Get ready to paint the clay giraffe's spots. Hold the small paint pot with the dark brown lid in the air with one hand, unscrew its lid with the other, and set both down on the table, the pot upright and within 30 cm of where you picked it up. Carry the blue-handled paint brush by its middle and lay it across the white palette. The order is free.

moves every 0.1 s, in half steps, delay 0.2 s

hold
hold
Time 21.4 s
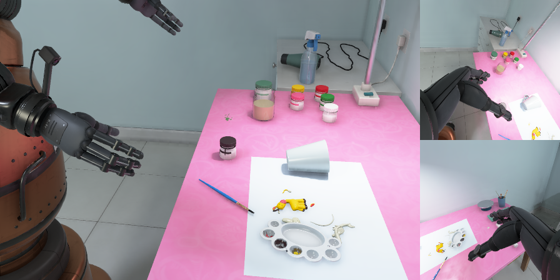C529 R467570376572556542551498414081t513490603i518589604m503590605r489590602e410474367 L478548493577554466488460409080t513510603i518411604m503411605r489410602e396457507

Li501500500r500509501
Lm501500500r500536496
Li502500500m502500500r502553473
Lr502542457
Lr502519463
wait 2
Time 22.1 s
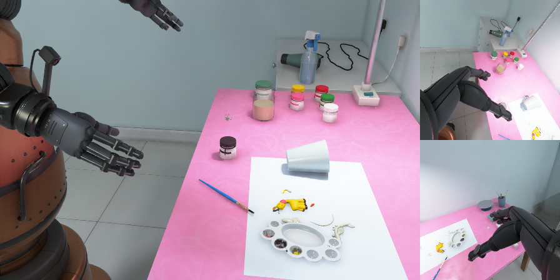C529 R467570376572556542551498414081t513490603i518589604m503590605r489590602e410474367 L478548493577554466488460409080t513510603i520411604m505411605r491466568e396457507

Lr500499496
R500502500 L500502500
R500512500e500514500 L500512500e500514500
R500526500e498526499 L500526500e498528499
R500538500e500538500 L500538500e498538499
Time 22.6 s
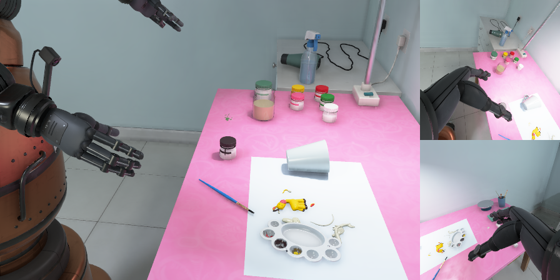C529 R467572376572556541551498414081t513490603i518589604m503590605r489590602e410475367 L479549493577554466488460409080t513511603i520411604m505411605r491466556e396458507

R500546500e504546500 L500546500e504542500
R500552500e510552499 L498552499e511546502
R500546500e506546499 L500546500e506542502
R498540499e500540500 L500542500e502540501
R497538501e500540500 L498538499e498540499
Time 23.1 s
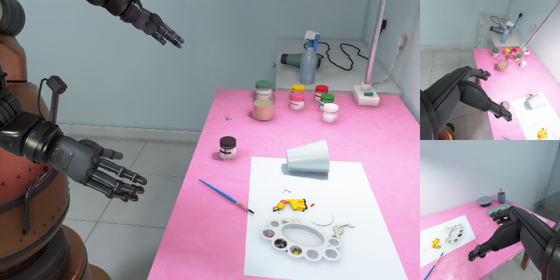C529 R467584376572556542551498414081t513490603i518589604m503590605r489590602e412487367 L479562493577554466488460409080t513511603i520411604m505411605r491466556e398470507

R499540502e500542500 L497540501e498540499
R500540500e500540500 L499540502e500540500
R500536500e497538501 L500536500e497540501
R500538500e500540500 L500538500e500540500
R500538500e500540500 L500538500e500540500
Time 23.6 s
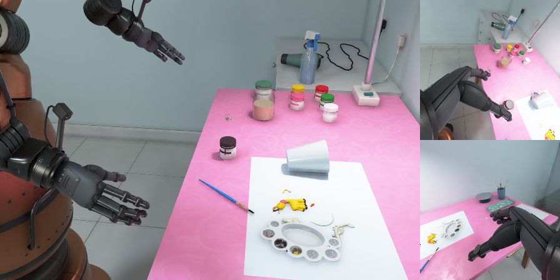C529 R467595376572556541551498414081t513490603i518589604m503590605r489590602e411498367 L478573493577554466488460409080t513511603i520411604m505411605r491466556e398481507

R500538500e500538500 L500538500e500540500
R500538500e500538500 L500538500e500538500
R498538499e498538499 L500538500e498538499
R498532499e493534500 L500534500e493538500
R500522500e487524501 L500522500e486532500
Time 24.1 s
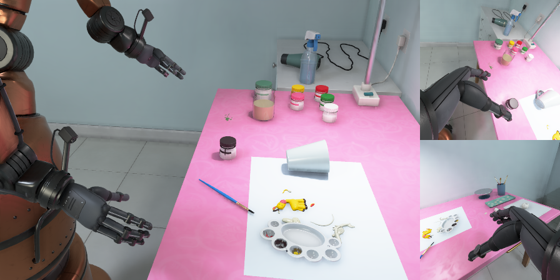C529 R467606376572556542551498414081t513490603i518589604m503590605r489590602e411509367 L479584493577554466488460409080t513511603i520411604m505411605r491466556e398491507

R500510500e492512502 L499510502e490516501
hold
L500500500
hold
hold
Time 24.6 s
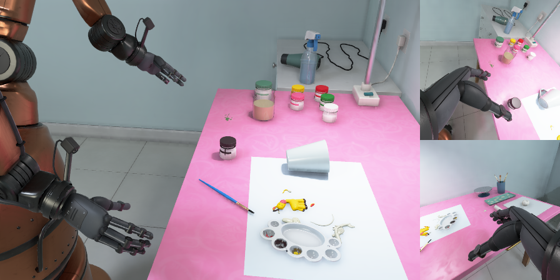C529 R467609376572556542551498414081t513490603i518589604m503590605r489590602e410512367 L479587493577554466488460409080t513511603i520411604m505411605r491466556e396496507

R500500512501500498500t500503501i500497501m500496500r500497500 L506500499502512504500t500497501i500504501m500503500
R499502523t500505501i500495501m500495500r500495500 L513498499504524505500t500488501i500508501m500512500
R499504531501498498500m500495500r500495500 L518498497505534508500t500489501
R502504534502498497500t500506500i500495500m500495500r500495500 L524498496508542510500t500495500i500505500m500505500
R503502540503500495500t500505501i500498500m500499500r500496500 L528500494510548511500i500501500m500501500
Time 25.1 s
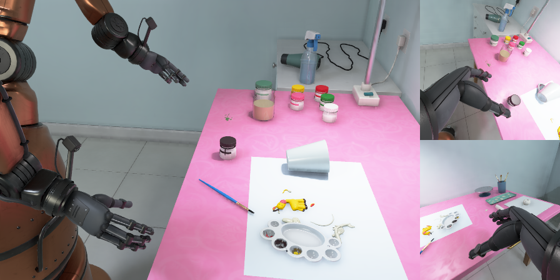C529 R467609380572555542552498415078t513494604i518584605m503585605r490585602e412513369 L481587492568558456475462411069t513501605i520419605m505420605r491466556e395496508

R502502544503498495500t500521501i500489501m500494500 L530500493512552510500t500491501i500506501m500506500r500500499
R502504542502498497500t500509501i500495501m500497500 L527500496512548508500t500499500i500501500m500501500r501500500
R503504540504498498500t501518499i500490501m500494500 L522500495510540506500t500490500i500504500m500504500r500500499
R502502537504498498500t500489499i500505499m500501500 L520502494510536506500t500503499i500499499m500498500r500500501
R502502534502500497500 L520500494509534504500
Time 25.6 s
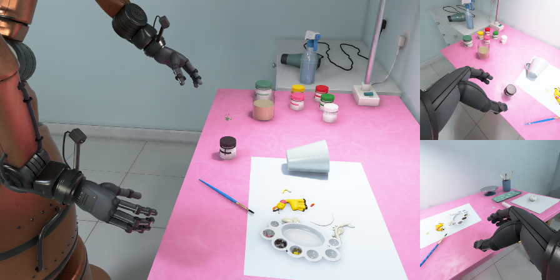C529 R467610391574551545553498415053t513511606i518574607m503579605r490581602e417516374 L487588490539569439442467425059t513496605i520423606m505424605r492466555e398497509

R503502533502500497500 L518498495508530503500e525498464
R504504531502498497500 L517498496508528503500e524500466
R502502530502498497500 L517498496509528501500r500500499e525504476
R502504542503498495500 L520502494511536502500e532510483
R505504555504498493500 L527504491513546501500
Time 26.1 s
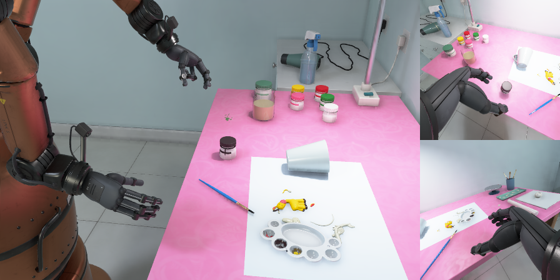C529 R468611400575548547554499416069t513498605i518580605m503580605r490581602e421519380 L491588488519575436423471443064t513499604i520422605m505423605r492466556e405497501

R508506562504498493500 L531506492516554501500
R509504560503498495500 L533506490517556499500
R506504561505498496500 L529508488517556496500
R506506561506498494500 L528508490516556494500
R509506560504498493500 L528510490516556494500
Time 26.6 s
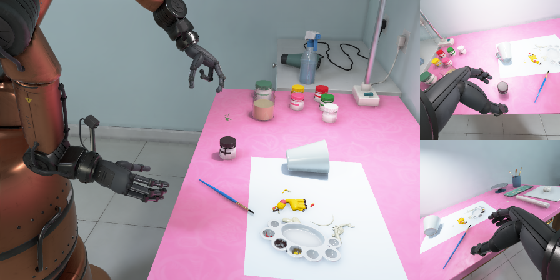C529 R470612416576542550555499417070t513498605i518580605m503580605r490581602e427525390 L499590486489584447404477483064t513499604i520422605m505423605r492466555e417503498

R510504561504498493500 L528512487514556493500
R509504563504498493500 L525512487514554490500
R508504562504498493500 L524514489512554489500
R509506560505498496500 L524516489510556488500
R512506560505498496500 L521518490511556486500
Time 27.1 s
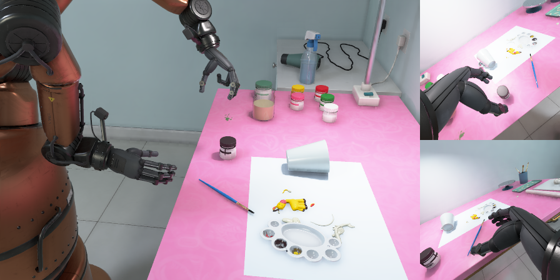C529 R472613434578535553557499418070t513498605i518580605m503580605r490581602e431531401 L505593484474592470407484532064t513499604i520422605m505423605r492466555e429512498

R510506561504498493500 L518518490510556485500
R509504560504498493500 L515520491507554485500e533538497
R510504559503498495500 L514524493505554484500e530540498
R512504560503498495500 L513524491504556483500
R509506556504498493500 L509524494502556482500
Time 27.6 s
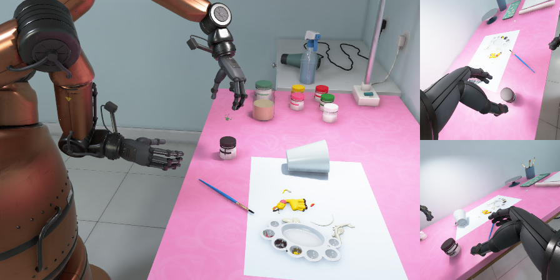C529 R476615450578529555558500418070t513498605i518580605m503580605r490581602e432538412 L511599482477597492434490574064t513499604i520422605m505423605r492466555e438523498

R510504551504498493500 L505526496502554482500
R510504544503498495500 L504526498499554483500
R508502539504498498500 L502526497496552483500
R507502533504498498500 L501524498497546486500
R505502529502498497500 L500520500499540487500
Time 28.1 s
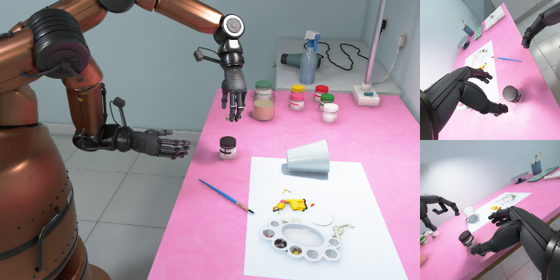C529 R478616464578523557559500419070t513498605i518580605m503580605r490581602e432543420 L513607481492600501479497598064t513499604i520422605m505423605r492466555e444535500

R502502523 L500514500497530491500
R503500518 L498510499497522493500
R502500511501500498500 L498506499498514496500
L498502499
L500500500500500500500
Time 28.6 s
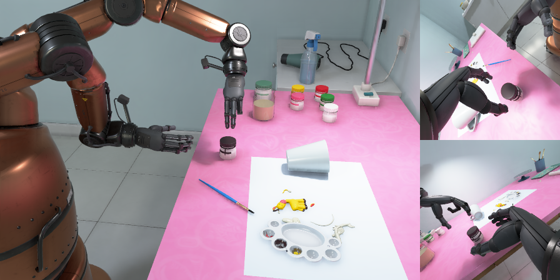C529 R480616470578521558560500420070t513498605i518580605m503580605r490581602e431546424 L513611481500600500505500600064t513499604i520422605m505423605r492466555e447541500

hold
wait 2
L498512496t500497500i500502500m500501500
L494524491t500491501i500505501m500504500
L492536490t500497500i500504500
L492542490t500491500i500505500m500504500
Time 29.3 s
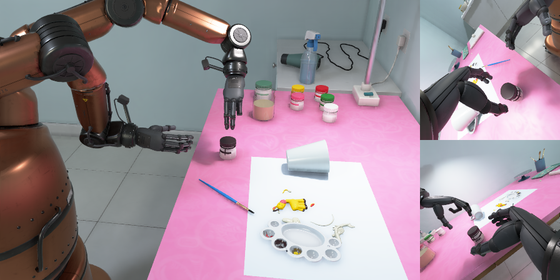C529 R479617470579521558560500420070t513498605i518580605m503580605r490581602e431546424 L513613480500600500505500600061t513497604i520423605m505423605r492466555e447542500

L494544491t500502500i500501500m500501500
L496540495i500499500
L498532499
L498522499
L498512499
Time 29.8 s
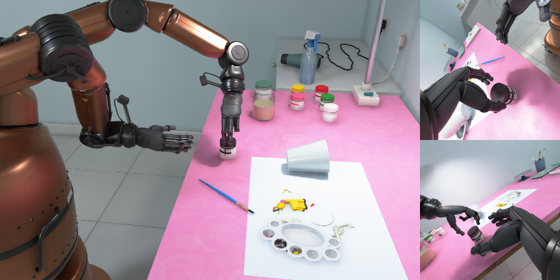C529 R480617470579521558560500420070t513498605i518580605m503580605r490581602e431546424 L511624478500600500505500600054t513494605i520427605m505427605r492466555e448546500

hold
hold
Lt500496500i500505500m500505500
hold
Lt500496500i500505500m500505500
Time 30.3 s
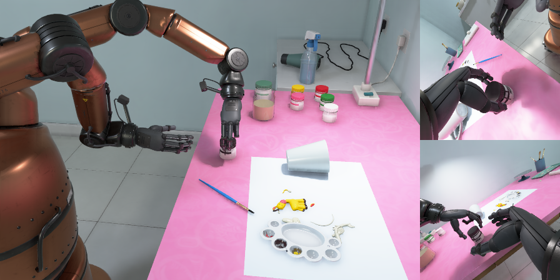C529 R480617470579521558560500420070t513498605i518580605m503580605r490581602e431546424 L511626478500600500505500600054t513494605i520427605m505428605r492466555e449547500

Lt500496500i500505500m500505500
Lt500496500i500505500m500505500
Lt500496500i500505500m500505500
Lt500496500i500505500m500501500
Lt500501500i500505500
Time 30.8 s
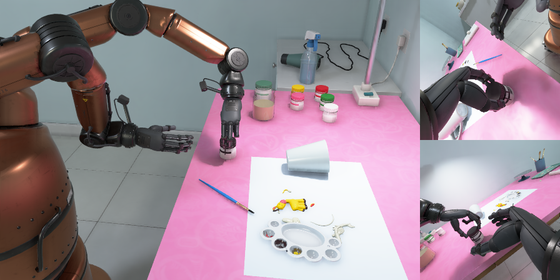C529 R480617470579521558560500420070t513498605i518580605m503580605r490581602e431546424 L511626478500600500505500600041t513489605i520436605m505435606r492466555e449547500

Lt500496499i500501500m500503499
Lt501486498i499505499m500508498r500500498
Lt502477496i499508498m500511497
Lt502476495i499510498m500511497r500500498
L500496500t501476495i499512498m500513497r500500498
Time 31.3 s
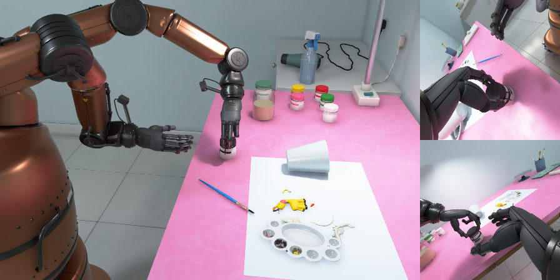C529 R480617470579521558560500420070t513498605i518580605m503580605r490581602e431546424 L511626478500600500505500600038t513488604i520438605m505436605r492466554e449547500

L498482499501502498500m500513496r500500498
L496464500501506498500r500500498
L491454499500516500500r500500498
L486450500499524502500e498484489
L474450500500530500500t502476494r500500498
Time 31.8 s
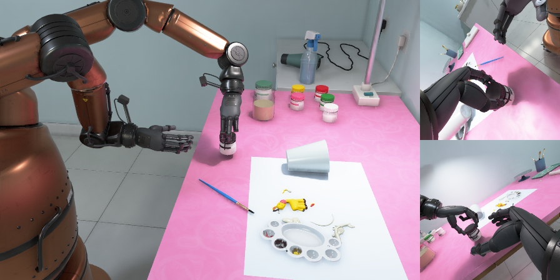C529 R479616470579521558560500420070t513498605i518580605m503580605r490581602e431546424 L510620478500600500511500599037t513487605i520439606m506437605r492466551e448544500

L461450498500534500500
L450458501500536500500
L445470500500534500500i499511497r500499498
L451482499500528500500
L458490499500524500500
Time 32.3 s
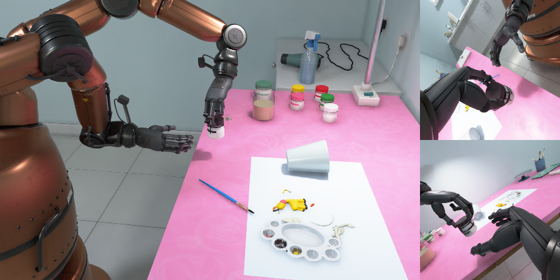C529 R480617470579521558560500420070t513498605i518580605m503580605r490581602e431546424 L499608478501600500541500591037t513487604i520439605m506437605r492466548e444533499

L467496500499518502500
L476498501501512503500r500499499
L487498501502506501500
hold
hold
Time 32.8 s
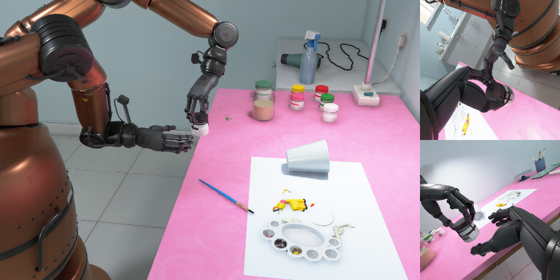C529 R480617470579521558560500420070t513498605i518580605m503580605r490581602e431546424 L492607478500600500554500584037t513487604i520439605m506437605r492464546e441529500

hold
R508502505t500503500i500496500m500496500r500496500
R517504514
R526504519t500501500i500499500m500499500
R533504523500498500500t500510501i500494501m500497500
R538504529t500501500i500499500m500499500
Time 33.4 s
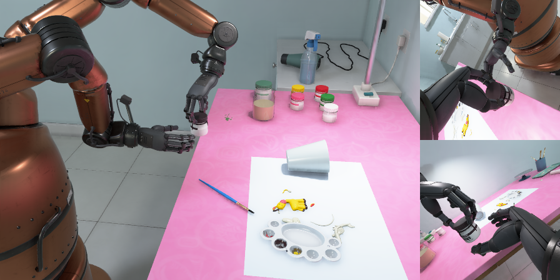C529 R482617472579521558560500420064t513501605i518577605m503577605r490578602e431548425 L492607478500600500554500584037t513487604i520439605m506437605r492464546e441529500

R542504531t500508500i500494500m500497500r500494500
R542502531t500499499i500498499m500495500r500495500
R538502529t500505499i500496500r500495500
R533500526t500501499i500495500m500495500r500495500
R525500521t500503500i500495500m500495500r500495500
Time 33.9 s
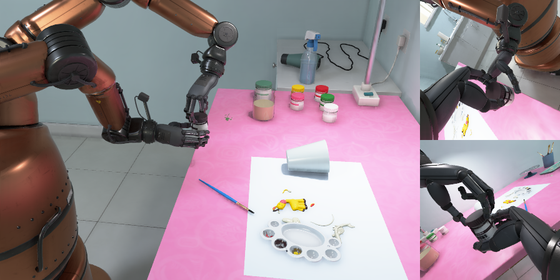C529 R493618480578520559560500420053t513507605i518572605m503573605r490573602e431553428 L492607478500600500554500584037t513487604i520439605m506437605r492464546e441529500

R519498515t500504500i500496500m500495500r500495500
R514498511t500512499i500495499
Rt500503500i500499500
R502498501t501512498i500493499m500495499
Rt500503500i500496500m500495500r500495500
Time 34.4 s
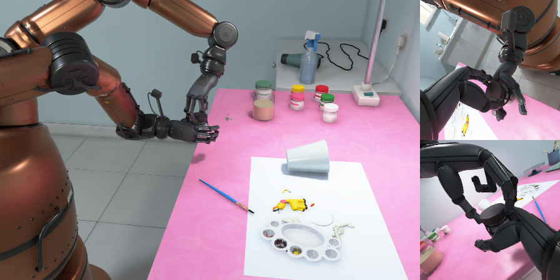C529 R499619485578521559560500420037t513516604i517564605m504566605r490566602e431555430 L492607478500600500554500584037t513487604i520439605m506437605r492464546e441529500

Rt500503500i500496500m500495500
Rt499501501i500497501m500496501r500495500
Ri500501500m500495500r500495500
Rt500503500i500502500m500495500r500495500
Rt500504500m500494500r500495500
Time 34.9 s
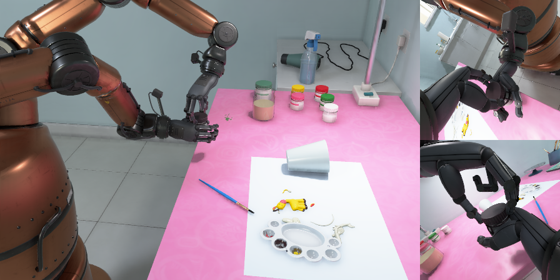C529 R499618485578521559560500420026t513521604i517559605m504560606r490561602e431555430 L492607478500600500554500584037t513487604i520439605m506437605r492464546e441529500

Rt500504500m500495500r500495500
Rt500503500m500495500r500495500
R500500500t500503500m500494500r500495500
Rt500504500m500495500r500495500
Rt500499500m500494500r500495500
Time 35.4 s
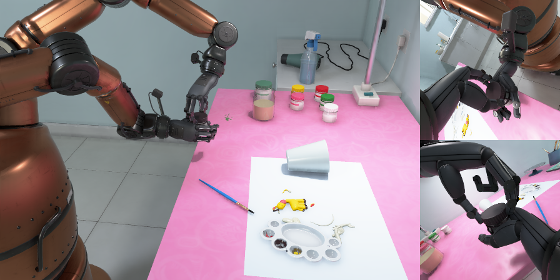C529 R499618485578520559560500420019t513525604i517561605m504551606r490553602e431556430 L492607478500600500554500584037t513487604i520439605m506437605r492464546e441529500

Rt500499500m500498500
Rt501516494i500491498m500496497r500501500
Rt504533484i500481495m500493495
Rt506539474i499476491m501489493
Rt504528481i499483493m501489494
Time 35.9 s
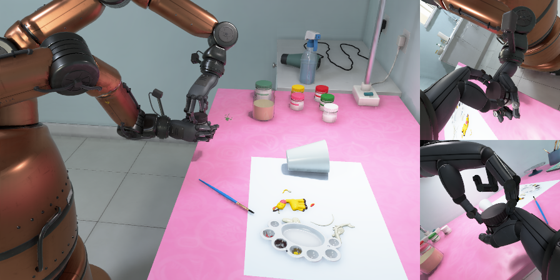C529 R499619485578521559560500420005t513533602i518556604m504545604r490548602e431556430 L492607478500600500554500584037t513487604i520439605m506437605r492464546e441529500

Rt503523486i500489496
Rm499493497
Rm501496499 Lt503476495
Rt503525484 Lt504471492i498514496m499515495r500500501
Lt506458483i497521494m499521492
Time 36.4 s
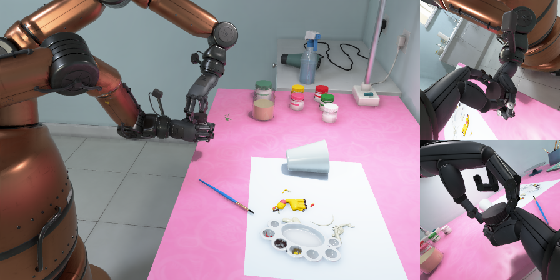C529 R499618485578520559560500420000t515539599i517548601m503539601r489550602e431556430 L492607478500600500554500584037t513487604i520439605m506437605r492464546e441529500

L500500500501494498500t506454480i497523493m499523491
Rt502525485m500494497 L500498500501462498500t506453479i497524492m499525490
L500498500500426500500
L500498500500410500500t508453478
L500498500501406498500t514453478m497526489e450444511
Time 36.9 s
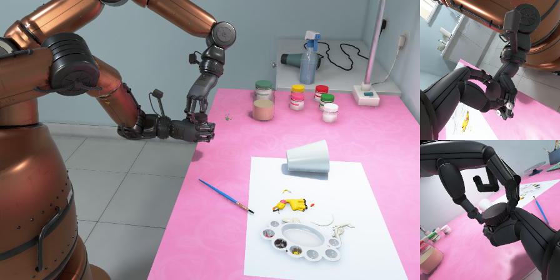C529 R500619485578520560561500421000t514539599i518548601m503540601r490550602e431556430 L492607478500600500537500593036t509487604i521440605m507437605r492464547e437524503

L503498499501404498500
L504496500501404498500t526454478i496518493m497528488
L507496504504402498500t530454478
L504498505504410498500
L500498504503444499500t524453477i494522492m493529487
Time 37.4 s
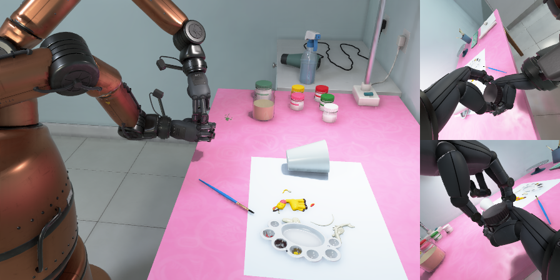C529 R500618485576520561562500422000t514539599i518547601m503539601r489550602e431555429 L491607478500600499454501589032t496484602i522444604m510436606r492464547e424511505

L497500501500478500500t513454477i494526490
Lt504456479i496528490m498526488
Lt494459481i501529490m503520491
R504498500499502502500t501522487i499493497m501497498 L493498496500494500500t488463485i503525492m502518492
R506498499499508502500t500517492i500496499m501499500 L494498494499458502500t485468489i500523493m501516493r500500499
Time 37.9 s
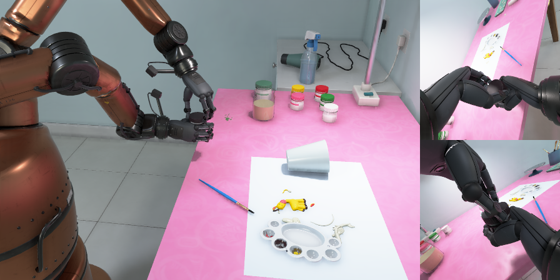C529 R499619485578520559560500420000t514539599i518547601m503539601r489550602e431556430 L492607479501600500426500568030t532482603i515437605m503441605r492464547e421508505

R508498498502514501500t499514495i500498500m501500501 L496500495499420502500t484471491i498521494m501514494
R507498497502518501500t499511496i500499500m501498499 L495500497502400501500t487472491i500519495m502514494
R502498497499520502500t499510497i500499500m501498499 L496500500502396501500t492472492e501494487
R503498495499520502500i500501500 L497500498502394501500t497474493i498517496m501516495
R503500495500520500500t499509497m500499500 L497502501502394501500t500475494i498515497
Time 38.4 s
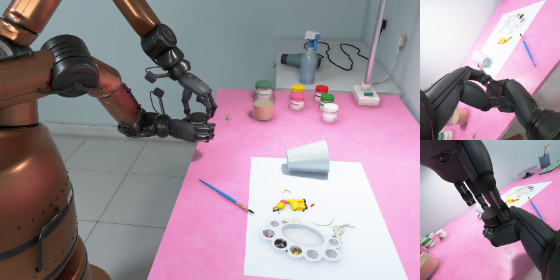C529 R500619484584520550551500414000t512537600i517549602m504541602r490550602e430558433 L492607478500600500401500513036t515486604i520437605m504436606r492464546e419506502

R504498493502520501500 L498502499502396501500t502475494m500516495
R504498493502520501500t499508497 L497500501502396501500t502475494i498514497
R504498493500518500500t500508498 L496500500502396501500t502476494
R503498495499518502500 L496502500503396499500m499515495
R505498496501520503500t500508498i500499500 L497502498502394501500
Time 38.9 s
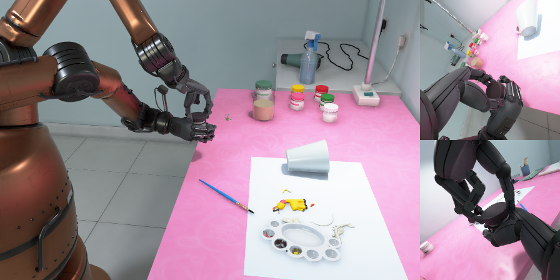C529 R500619482592520533534500406000t512536601i518551602m504542603r490550602e428564438 L492607478500600500434500425037t513487605i521438606m506436606r492464546e428510490

R506498494502520501500 L497502498500394500500t500476495i497513497
R503498495500520500500 L498502496500396500500
R503498495500520500500 L498502496502396501500
R504496498500518500500 L499502497499396502500
R504496498499518502500 L499502497500396500500m500513496
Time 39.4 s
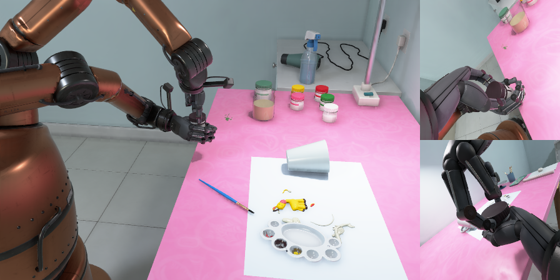C529 R501619480597520516516500401000t512535602i518551603m504543603r490550602e424570443 L492607479501600500527500404037t514487605i520438606m505437605r492464546e440523481

R502498497499520502500 L498502496500396500500
R499498497500520500500 L499502494500402500500e526552526
R500496500 L499498497500440500500t498475494i499512497
R500496500499504502500 L501494498497480501500
L500492496
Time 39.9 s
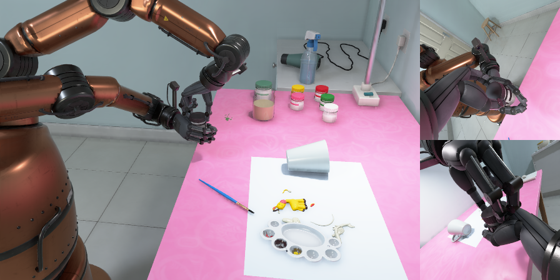C529 R501619478598520499499500400000t512535602i518552603m504543603r490550602e419579448 L491607479500600501593500464037t514488605i520439605m505438605r492464546e447535484

R499500502 L499492497
hold
hold
hold
L499492497
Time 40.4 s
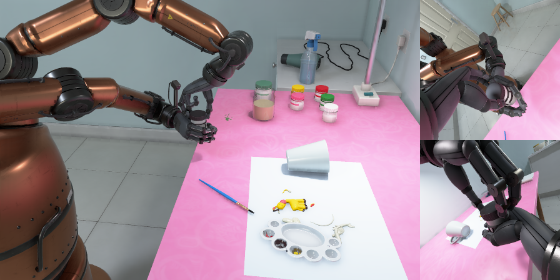C529 R501618478598520498498500400000t512535602i518552603m504543603r490550602e419579449 L491605479500600500595500468037t513488605i521440605m505438605r492464546e447535485

L499484497
L501480498
Rt501508497 L503478502
L508476510
L516474520501502498500
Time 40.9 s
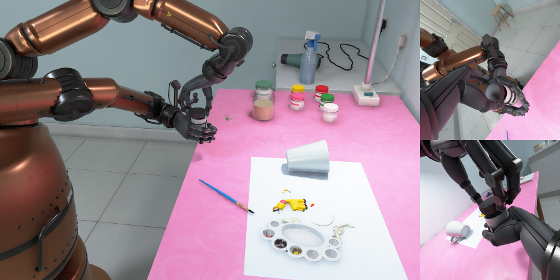C529 R501618478598521498498500400000t512535602i518552603m504543603r490550602e419579449 L491602478500600500595500467037t511488605i521440605m505437605r492464546e446534485

L527486536500512500500t503475495
L535502546500522500500
L539522554500530500500
L541538555500534500500
L537554550500534500500
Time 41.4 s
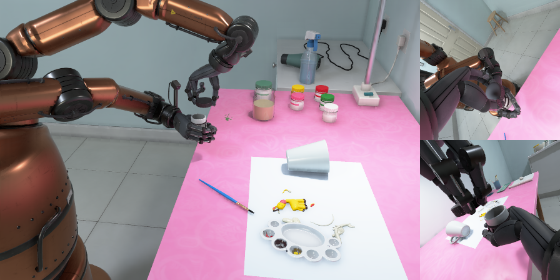C529 R501619478598521498498500400000t513536601i518552603m504543603r490550602e419579449 L498599487500600500590500457037t512488605i521440605m505438605r492464546e449540485

L533564545501534498500
L527570536501536498500
L520576527501536498500
L514576519500532500500
L509570513498528499500
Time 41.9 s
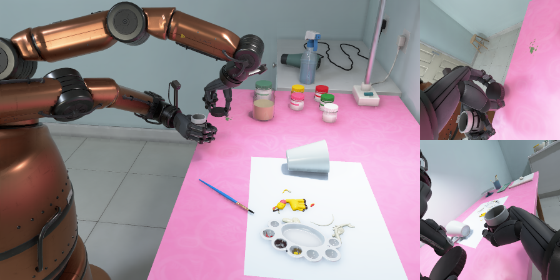C529 R501619478598521498498500400000t513536601i518552603m504543603r490550602e419579449 L507616499500600500571500429037t512488605i521440605m505438605r492464546e452551486

L505562508499522497500
L503552502501514498500
L500540500
L500528500500502500500t502481497i498509498m501510497
Rt501507499 L499514502t501493499i499503499m500503499
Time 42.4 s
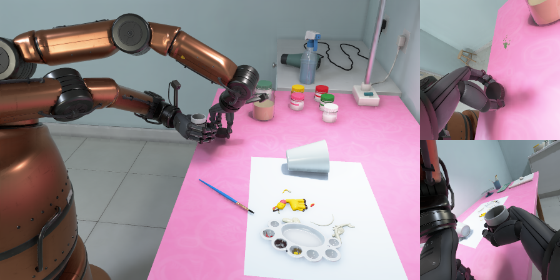C529 R501619478598521498498500400000t513536601i518552603m504543603r490550602e419579449 L509633502500600500555500416037t512488605i521440605m505438605r492464546e453558487

Lt500501500i500499500m500499500
Lt500503500i500497500m499497500
Rt501509497m500498499 Lt500504500i500495500m500495500
Lt500509500i500486500m500488500r500501504
Li500485500m501487500r500501505
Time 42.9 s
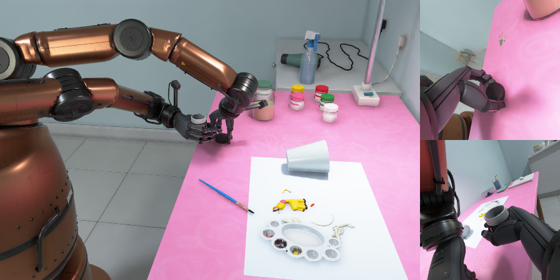C529 R501618478598521498498500400001t513534602i518552603m504543603r490550602e419579449 L509636502500600500554500416042t512491605i520438605m504436605r492464546e453559487

Lt500507499i499487499m501489499r500500505
L498500499t500500499i499492499m501492500r500501505
L498480499t500495500i499503500m500502500r500501504
L498456499t501486501i500511501m500509500r500501501
L499434497t501479499i500515500m500514499r500500498
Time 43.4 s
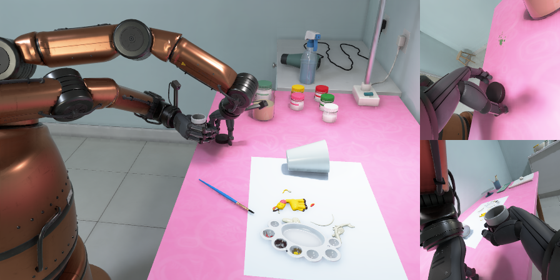C529 R501619478598521498498500400000t513535602i518552603m503543603r490550602e419579449 L509636502500600500554500416065t512498604i520420605m506421605r492466553e453558487

L497420493500502500500t500503500i501500500m500499501r500500501e487442499
L490406486500506500500e480424494
L485398479500510500500
L476400468500512500500i500498500m500498500
L468408458500512500500
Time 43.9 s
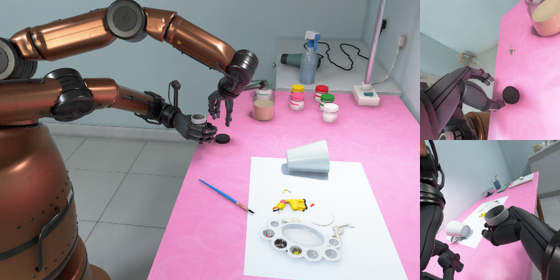C529 R501619478598521498498500400000t513535602i518552603m503543603r490550602e419579449 L508615500500600500552500414054t513493605i520427605m505427606r492466555e448540487

L458422447500510500500
L453440436500510500500
L455464438499508502500
L460486448501506503500
L468502461502506501500
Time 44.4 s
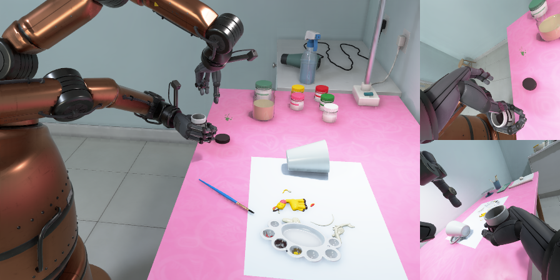C529 R501618478598521498498500400000t513535602i518552603m503543603r490550602e419579449 L497594486501600500542500409058t513496605i520426605m505426606r492466555e439522485

L480508473500504500500
L490506486
hold
Rt499507497i499497499
L500500500
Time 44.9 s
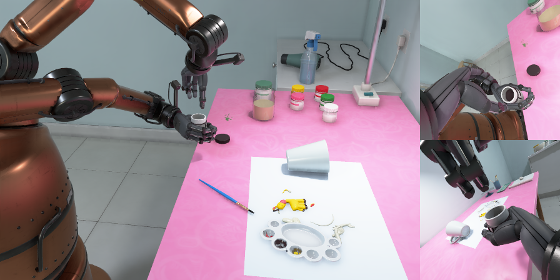C529 R501619478598521498498500400000t513535602i518552603m503543603r490550602e419579449 L491595478500600500539500408058t513496605i520426605m505426606r492466555e437519483

L500502500t500499500
L502510501t500495500i499503500m500503499
L504520500t500497500i500503500m500503500
L504530500t500494500i500504500m500503500
L504536500t500499500i500501500m500501500
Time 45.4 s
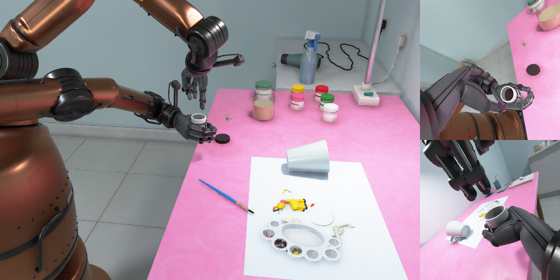C529 R501618478598521498498500400000t512535601i517551602m503543603r490550602e419579449 L492597478500600500539500408054t513494605i520427605m505427605r492466555e438521483

L503536499500502500500t500501500
L501532498i500499500
L500526500
L500518500
hold
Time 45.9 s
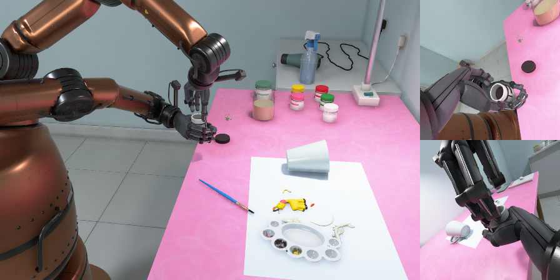C529 R501619478598521498498500400000t512535601i517551602m503543603r490550602e419579449 L493606478500600500539500408051t513493605i520429605m505429605r492466555e441525482

L498504499
Lt500496500i500505500m500505501
hold
Lt500495500i500505500
Lt500496500i500505500m500505500
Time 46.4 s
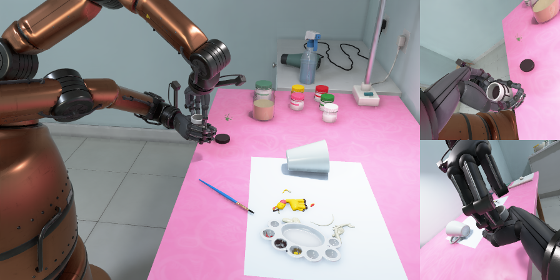C529 R501619478598520498498500400000t512535601i517551602m503543603r490550602e419580449 L493607478500600501539501408046t513490605i520432605m506431605r492466555e441525482

Lt500496500i500505500m500505500
Lt500496500i500505500m500505500
Lt500496500i500505500m499500500
Rt501507498 Lt500496500i500499500m500499500
Lt500499500i500501500m500501500
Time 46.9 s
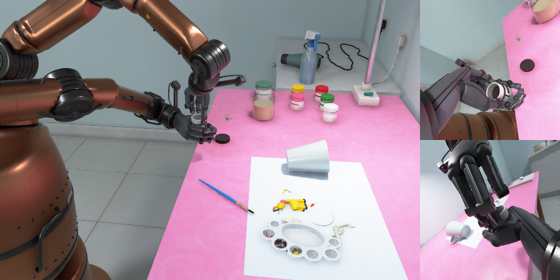C529 R501619478598520498498500400000t512535601i517551602m503543603r490550602e419579449 L493608478500600500539500408035t513484605i520438606m505436605r492466555e441525482

Lt500494499i499505499m500505499r500500499
Lt501488497i499509498m500508498r500500497
Lt501484496i499510498m499510498
Lr500500498
Lt501484496i499510498r500500498
Lr500500498
Lm500510497r500500498
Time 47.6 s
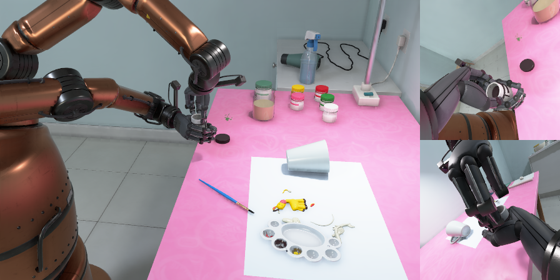C529 R501619478598520499499500400000t512535601i517551602m503543603r490550602e419579449 L493608478500600500538500408031t513482604i520439605m505437605r492466551e441525482

hold
Rt501505499i500499500 Lr500500498
Rt500502500m500499500
Rt500499500i500501500m500501500r500501500
Rt500498500i500503500m500503500r500504500 Lm500509498r500499499
Rt500496500i500505501m500505500r500506500
Rt500480501i500521502m500521501r500515500
Rt500473502i501527502m500529501r500518500 Lr500499499
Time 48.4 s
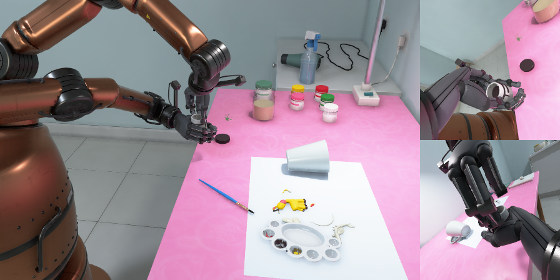C529 R501619478598520499499500400005t512532602i517554603m503545603r490552602e419579449 L493608478500600500538500408031t513482604i520439605m506437605r492465548e441525482

Rt501473500i501526499m500520501
Rt500488500i501507500m500508501
Rt500500501i500493501m500500501
Rt500505501i500488501
hold
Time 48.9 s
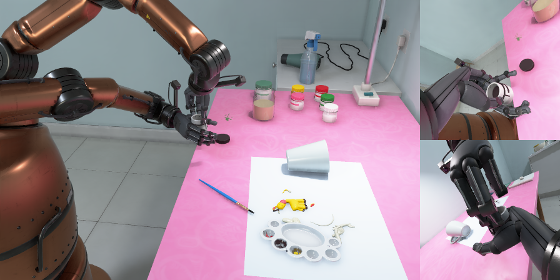C529 R501618479598521498498500400061t513503604i518581605m503571605r490571602e419579449 L493608478500600500538500408032t513483604i520439605m506437605r492464547e441526482

L500498500
hold
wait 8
R498498499t500493500i500506500m500507500r500507500 L500496500
R490498501t500490500i500510500m500510500r500510500 L503478499
R479498499i500508500 L510460499
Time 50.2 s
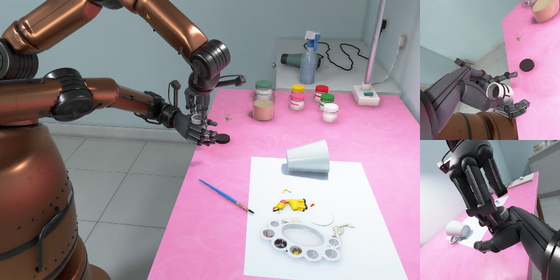C529 R501619478598521498498500400051t513508605i518571605m503571605r490572602e419579449 L493608478500600500538500408032t513483604i520439605m506437605r492464547e441525482

R469496499 L531454501
R462496500 L552466500
R460496500 L568510498
R458496499 L567556500
R461498501 L552582500500500500500
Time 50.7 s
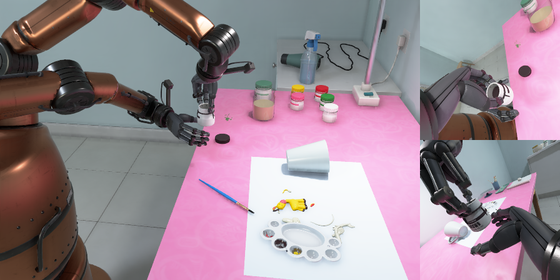C529 R494618479598521498498500400070t513498605i518580605m503580605r490581602e421572447 L501599478500600500539500408031t513483604i520440605m506438605r492464547e445531479

R468498501e496478507 L531586501
R474498500e491480511 L514578500
R480496501e492484509 L506566502
R490500501 L502548501
L501520498
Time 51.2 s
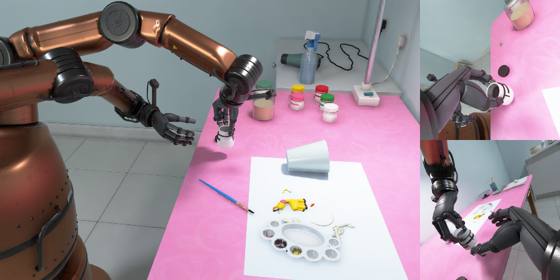C529 R485618479598521498498500400070t513498605i518580605m503580605r490581602e420566448 L512621478499600500539500408031t513483604i520440605m506438605r492464547e452552474

R498500499
hold
hold
hold
hold
hold
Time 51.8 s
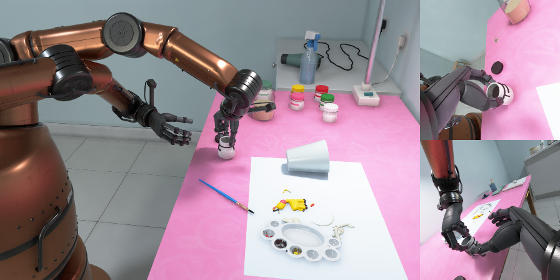C529 R484617479598521498498500400070t513498605i518580605m503580605r490581602e420566448 L512625478500600500538500408031t513483604i520440605m506438605r492464547e452553474

Rt500499500i499502500m500495499r500499500
Rt500497500i498504500m500477493r500484498
Rt500494499i496507499m501465478r501463485
Rt500493499i496506499m502467465r502458465
Rm502480467r501473460
Rr501490473
hold
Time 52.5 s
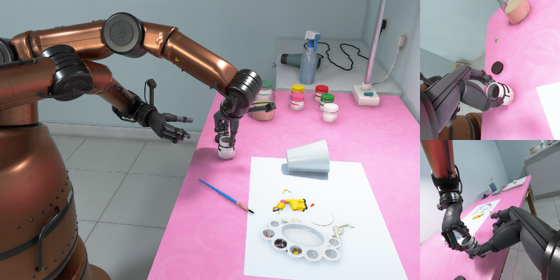C529 R484617479598521498498500400060t513491603i513587604m505539571r491535569e420566448 L512625478500600500538500408031t513483604i520440605m506438605r492464547e452553474

Rm500500497r501499495
Rr500500496
R500498496501494503500t500508500i500493499
R506494487501484506500t500513496i500488493e524470470
R512490477501474510500t500515489i500487489e535452449 L500500500
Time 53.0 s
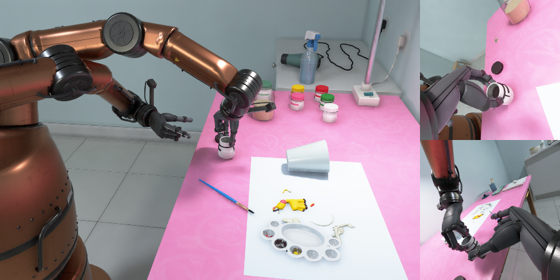C529 R484617479598522500500500400057t513492604i513585605m505537562r491534556e421565447 L512625478500600500538500408031t513483604i520440605m506438605r492464547e452553474

R515490469497466515500t500513488i500490488 L500502500
R518488461496458517500t500511491i500490493 L497504501500498500500
R521488456494450520500t501511496i501490497 L497506501
R523490453491446521500t501509498
R524492451490446520500t501504499i501495500 L500502500
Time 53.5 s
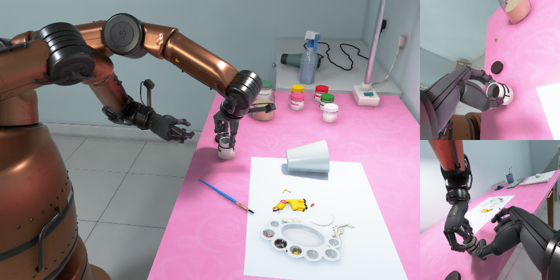C529 R489615471588535532535500406024t513514591i513564592m505537562r491534555e430547428 L512626478500600500539500408031t513483604i520440605m506438605r492464547e452554474

R525494454487446520500t500501500i500496500 Lt500491498i499505499m500505498
R527496453485446519500i500497500 Lt500499500i500501500m500501500
R526496455485446516500t500501500 Lt500502500i500498500m500498500
R525498457483444515500t500500499i500499500 Lt500503500i500496500m500496500
R525500457481444514500t500504499i501495499m500500499r500500499 Lt500508500i500490500m500491500r500501502
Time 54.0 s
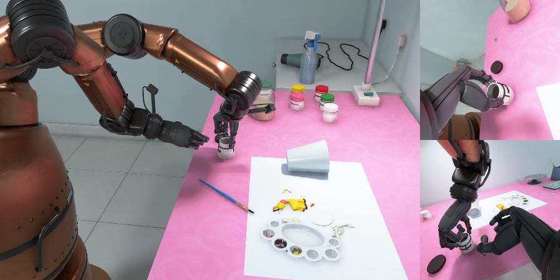C529 R495614459554554564576500435017t514518591i514558592m505537562r491534555e431532402 L512626478500600500539500408034t512485604i520439605m506437605r492464547e452554474

R528500456479446510500t500502500i500498500m500499500r501500500 Lt500512500i500488500m500489500r500501504
R529502459478446508500t501506499i501495498m500500499r500500499 Lt500509500m500492500r500501504
R526504460480444506500t500500501i499503500m500500501r500500501 Lm500497500r500501505
R525506461479444503500 Lr500501504
R525510461477444502500
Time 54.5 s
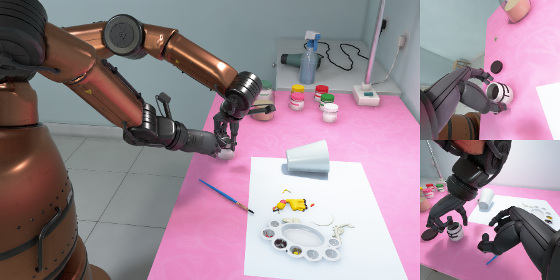C529 R500616448512571569598500482010t514523590i515554590m505537562r492534555e430531381 L512627478500600500539500408058t512496604i520426605m506425605r492466552e452554474

R525514464477444499500t500499500 L500490500r500500502
R525514464479446496500 L497468501
R523518465480446494500 L493446503
R518520469478446493500 L490428505
R515522476481452493500 L480420509
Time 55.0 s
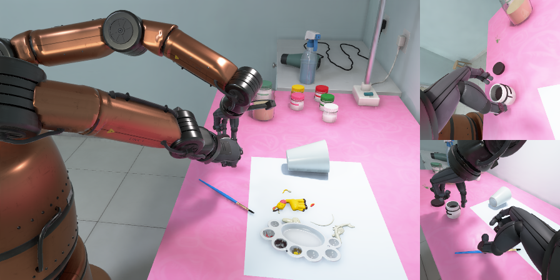C529 R507620437482584551594499534014t514521591i514558591m505537563r491534556e432552365 L511620478500600500539500408058t512496604i520426605m506425605r492466555e451549475

R511522483487458491500 L470418514
R508520488488466492500 L463424517
R505516492492474495500 L460436517
R502508497496484495500 L463454517
R499504497 L470468514
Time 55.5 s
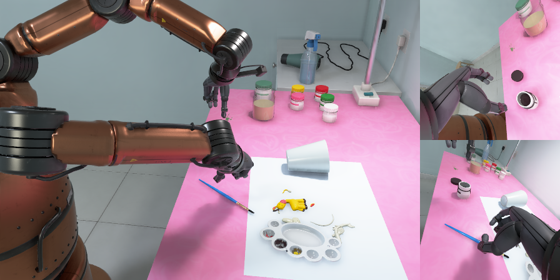C529 R509626432473591531576500565014t514521591i514558591m505537563r491534556e436565371 L503600482500600500539500408058t512496604i520426605m506425605r492466555e444530482

L480480509
R500500500
L499498502
hold
hold
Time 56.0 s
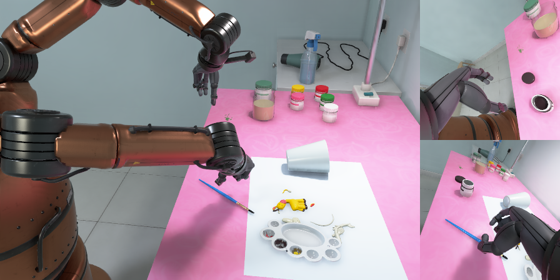C529 R510627431473592530574500567014t514521591i514558591m505537563r491534556e436566371 L499595484500600500539500408058t512496604i520426605m506425605r492466555e441524485

R496512502t500502500i500499500r500500499
R494526506498498499500t501504499i501496499m500500498r500500498
R491538506t500501500i500499500m500500499r500500499
R491542506r500500501
R493542503m500500501r500500501
R496538502
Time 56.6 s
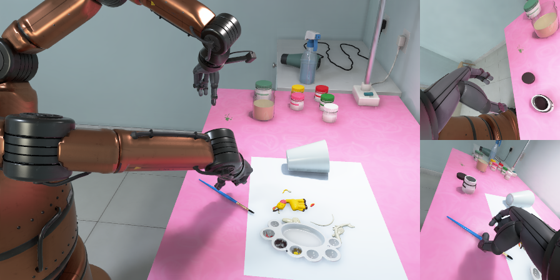C529 R508633432474592529573500568011t514523590i515556591m505537561r491534555e436570371 L499595484500600500539500408058t512496604i520426605m506425605r492466555e441524485

R499528502
R499518502t500505500i500496501
R500508500
Rt500504500i500495500
Ri501495500
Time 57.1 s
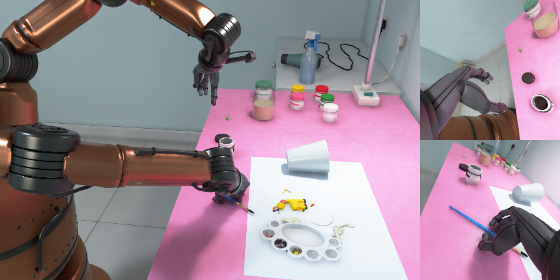C529 R508640433474592529573500568009t514524590i514555592m505537562r491534555e437574373 L499595484500600500539500408058t512496604i520426605m506425605r492466555e441524485

Ri501495500
Rt500501500i501495500
Rt499497500i500495500
Ri500495500
Ri500496500
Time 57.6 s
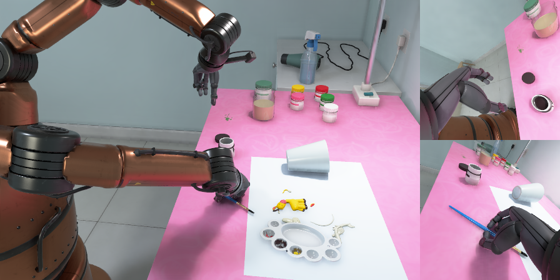C529 R508641433474592529573500568002t515527590i516547591m505537562r491534555e437574373 L499595484500600500539500408058t512496604i520426605m506425605r492466555e441524485

Rt500502500i500499499
Rt501505499i501498498m500500497r500500498
Rt500505499
Ri500498499r500500497
R499494502m500500497
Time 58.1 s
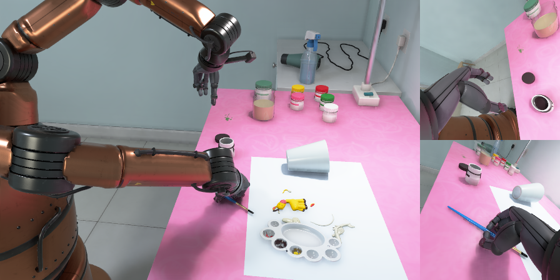C529 R508641433474592529573500568000t515528589i516543590m505537561r491534554e437574373 L499595484500600500539500408058t512496604i520426605m506425605r492466555e441524485

R500486500t500503500i500497499r500500498
R506472494m500500497r500500498
R514460485500502500500t500502500i500498500r500500498
R527458470500512500500r500501499
R538462456501526498500
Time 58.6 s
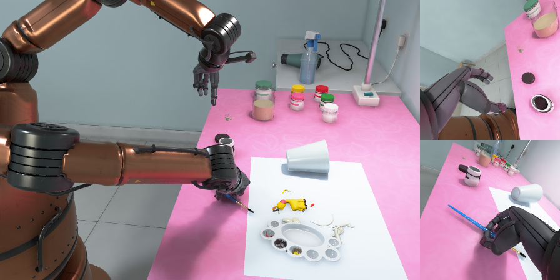C529 R509637432474592529573500568000t515528590i516543591m506537557r492534551e437571372 L499595484500600500539500408058t512496604i520426605m506425605r492466555e441524485

R546470444502542497500t500503499m500500501
R552476438502554497500
R552482438502558497500
R553486436500558496500
R554492437500558496500
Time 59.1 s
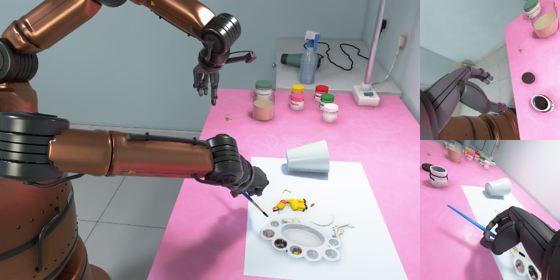C529 R521628418487592537592498538000t514529590i516543591m506537557r491535550e435563367 L499595484500600500539500408058t512496604i520426605m506425605r492466555e441524485

R554496437500558496500
R553498439499558494500t501504499i501497499
R549500441499556494500t501504498i501496498
R544502450499548494500t501505498m500500499r500501499
R535506461498538496500m500500498
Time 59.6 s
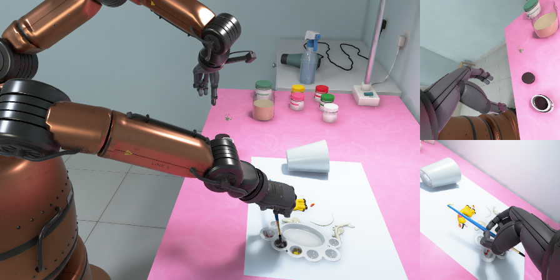C529 R536627401512592538599494484000t515529591i516543592m506537557r491535550e437556376 L499595484500600500539500408058t512496604i520426605m506425605r492466555e441524485

R526510471498530499500t501506497i501495497r500501498
R518510483498522499500m500500498
R509506494t501505498i500496498m500501498r500500498
Rt501503498i499497498m500501499r500499500
Rm500500501r500499501
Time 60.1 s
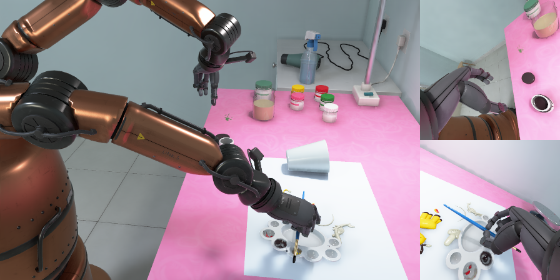C529 R544629393524592532590491457000t515529591i518543592m506537554r491536548e439560386 L499595484500600500539500408058t512496604i520426605m506425605r492466555e441524485

Ri500497498m500499502r500499502
R500502500m500499503r500500502
R500510500
R499520502
R499528502
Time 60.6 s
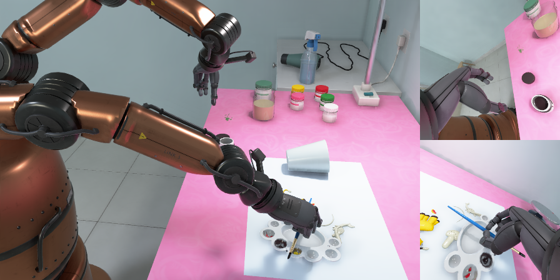C529 R545630393524592531590491457000t515529590i516543592m506536556r491535550e439561386 L499595484500600500539500408058t512496604i520426605m506425605r492466555e441524485

R500528500
R500522500
R498516499t500503499i500498499
Rt500501500i500499500
Rt500499500i500501500
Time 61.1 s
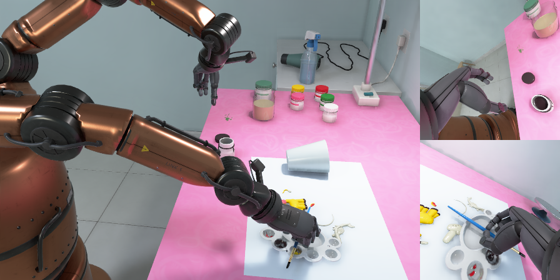C529 R545636393524592531590491457000t515528590i516543592m506536557r491535550e440567387 L499595484500600500539500408058t512496604i520426605m506425605r492466555e441524485

R499500502t500496500i500503500
Rt500494500i500506500
Ri499510500m500500502r500499502
Rt500499500m500500504r500499504
Ri499505500m500500504r500499504
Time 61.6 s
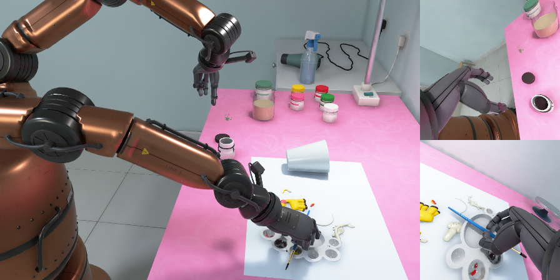C529 R545637393524592531590491457005t515524590i516547592m506536557r491535550e440567387 L499595484500600500539500408058t512496604i520426605m506425605r492466555e441524485

R500496500t499496500i499507500m500500503
R498478499t498485502i498517501r500500502
R494456501t498481507i498520506
R486438500t498485506
R473426502t499492504
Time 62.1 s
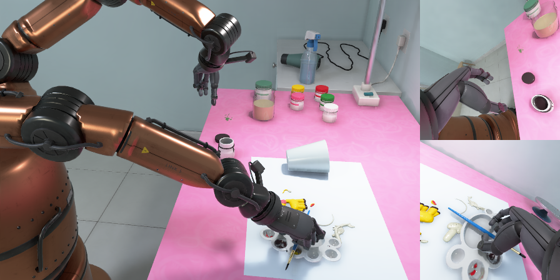C529 R544634393524592531590491457024t514514592i514565593m506536562r492534555e439562386 L499595484500600500539500408058t512496604i520426605m506425605r492466555e441524485

R458422502
R447426501
R442438501
R445452500
R457468501
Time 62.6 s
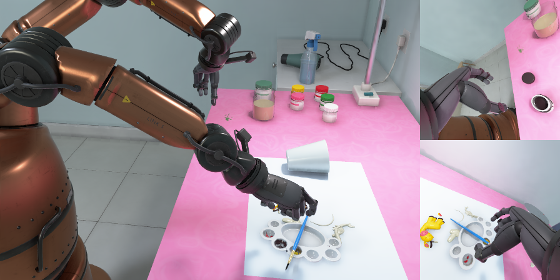C529 R534615393525592531590491456040t513503598i513575598m506536562r491534556e432535387 L499595484500600500539500408058t512496604i520426605m506425605r492466555e441525485

R469478499
R484490502
R494496501500502500500
hold
R500500500
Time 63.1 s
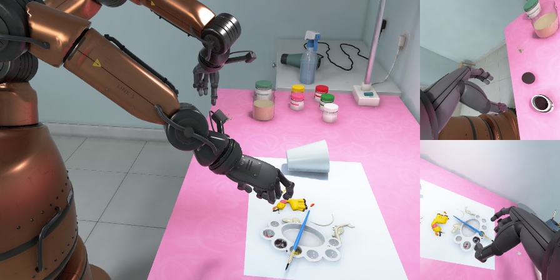C529 R526608393524592531590491456040t513503598i513575598m506536562r491534556e427526389 L499595484500600500539500408058t512496604i520426605m506425605r492466555e441525485

hold
hold
hold
hold
hold
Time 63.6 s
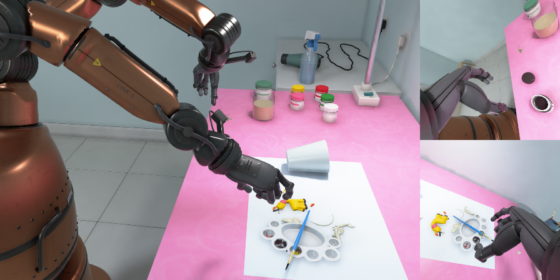C529 R526608393525592531589491456040t513503598i513575598m506536562r491534556e428526389 L499595484500600500539500408058t512496604i520426605m506425605r492466555e441524485

hold
hold
hold
hold
hold
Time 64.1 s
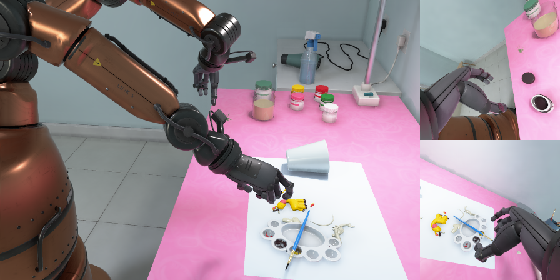C529 R526608393525592531589491456040t513503598i513575598m506536562r491534556e428526389 L499595484500600500539500408058t512496604i520426605m506425605r492466555e441524485

done
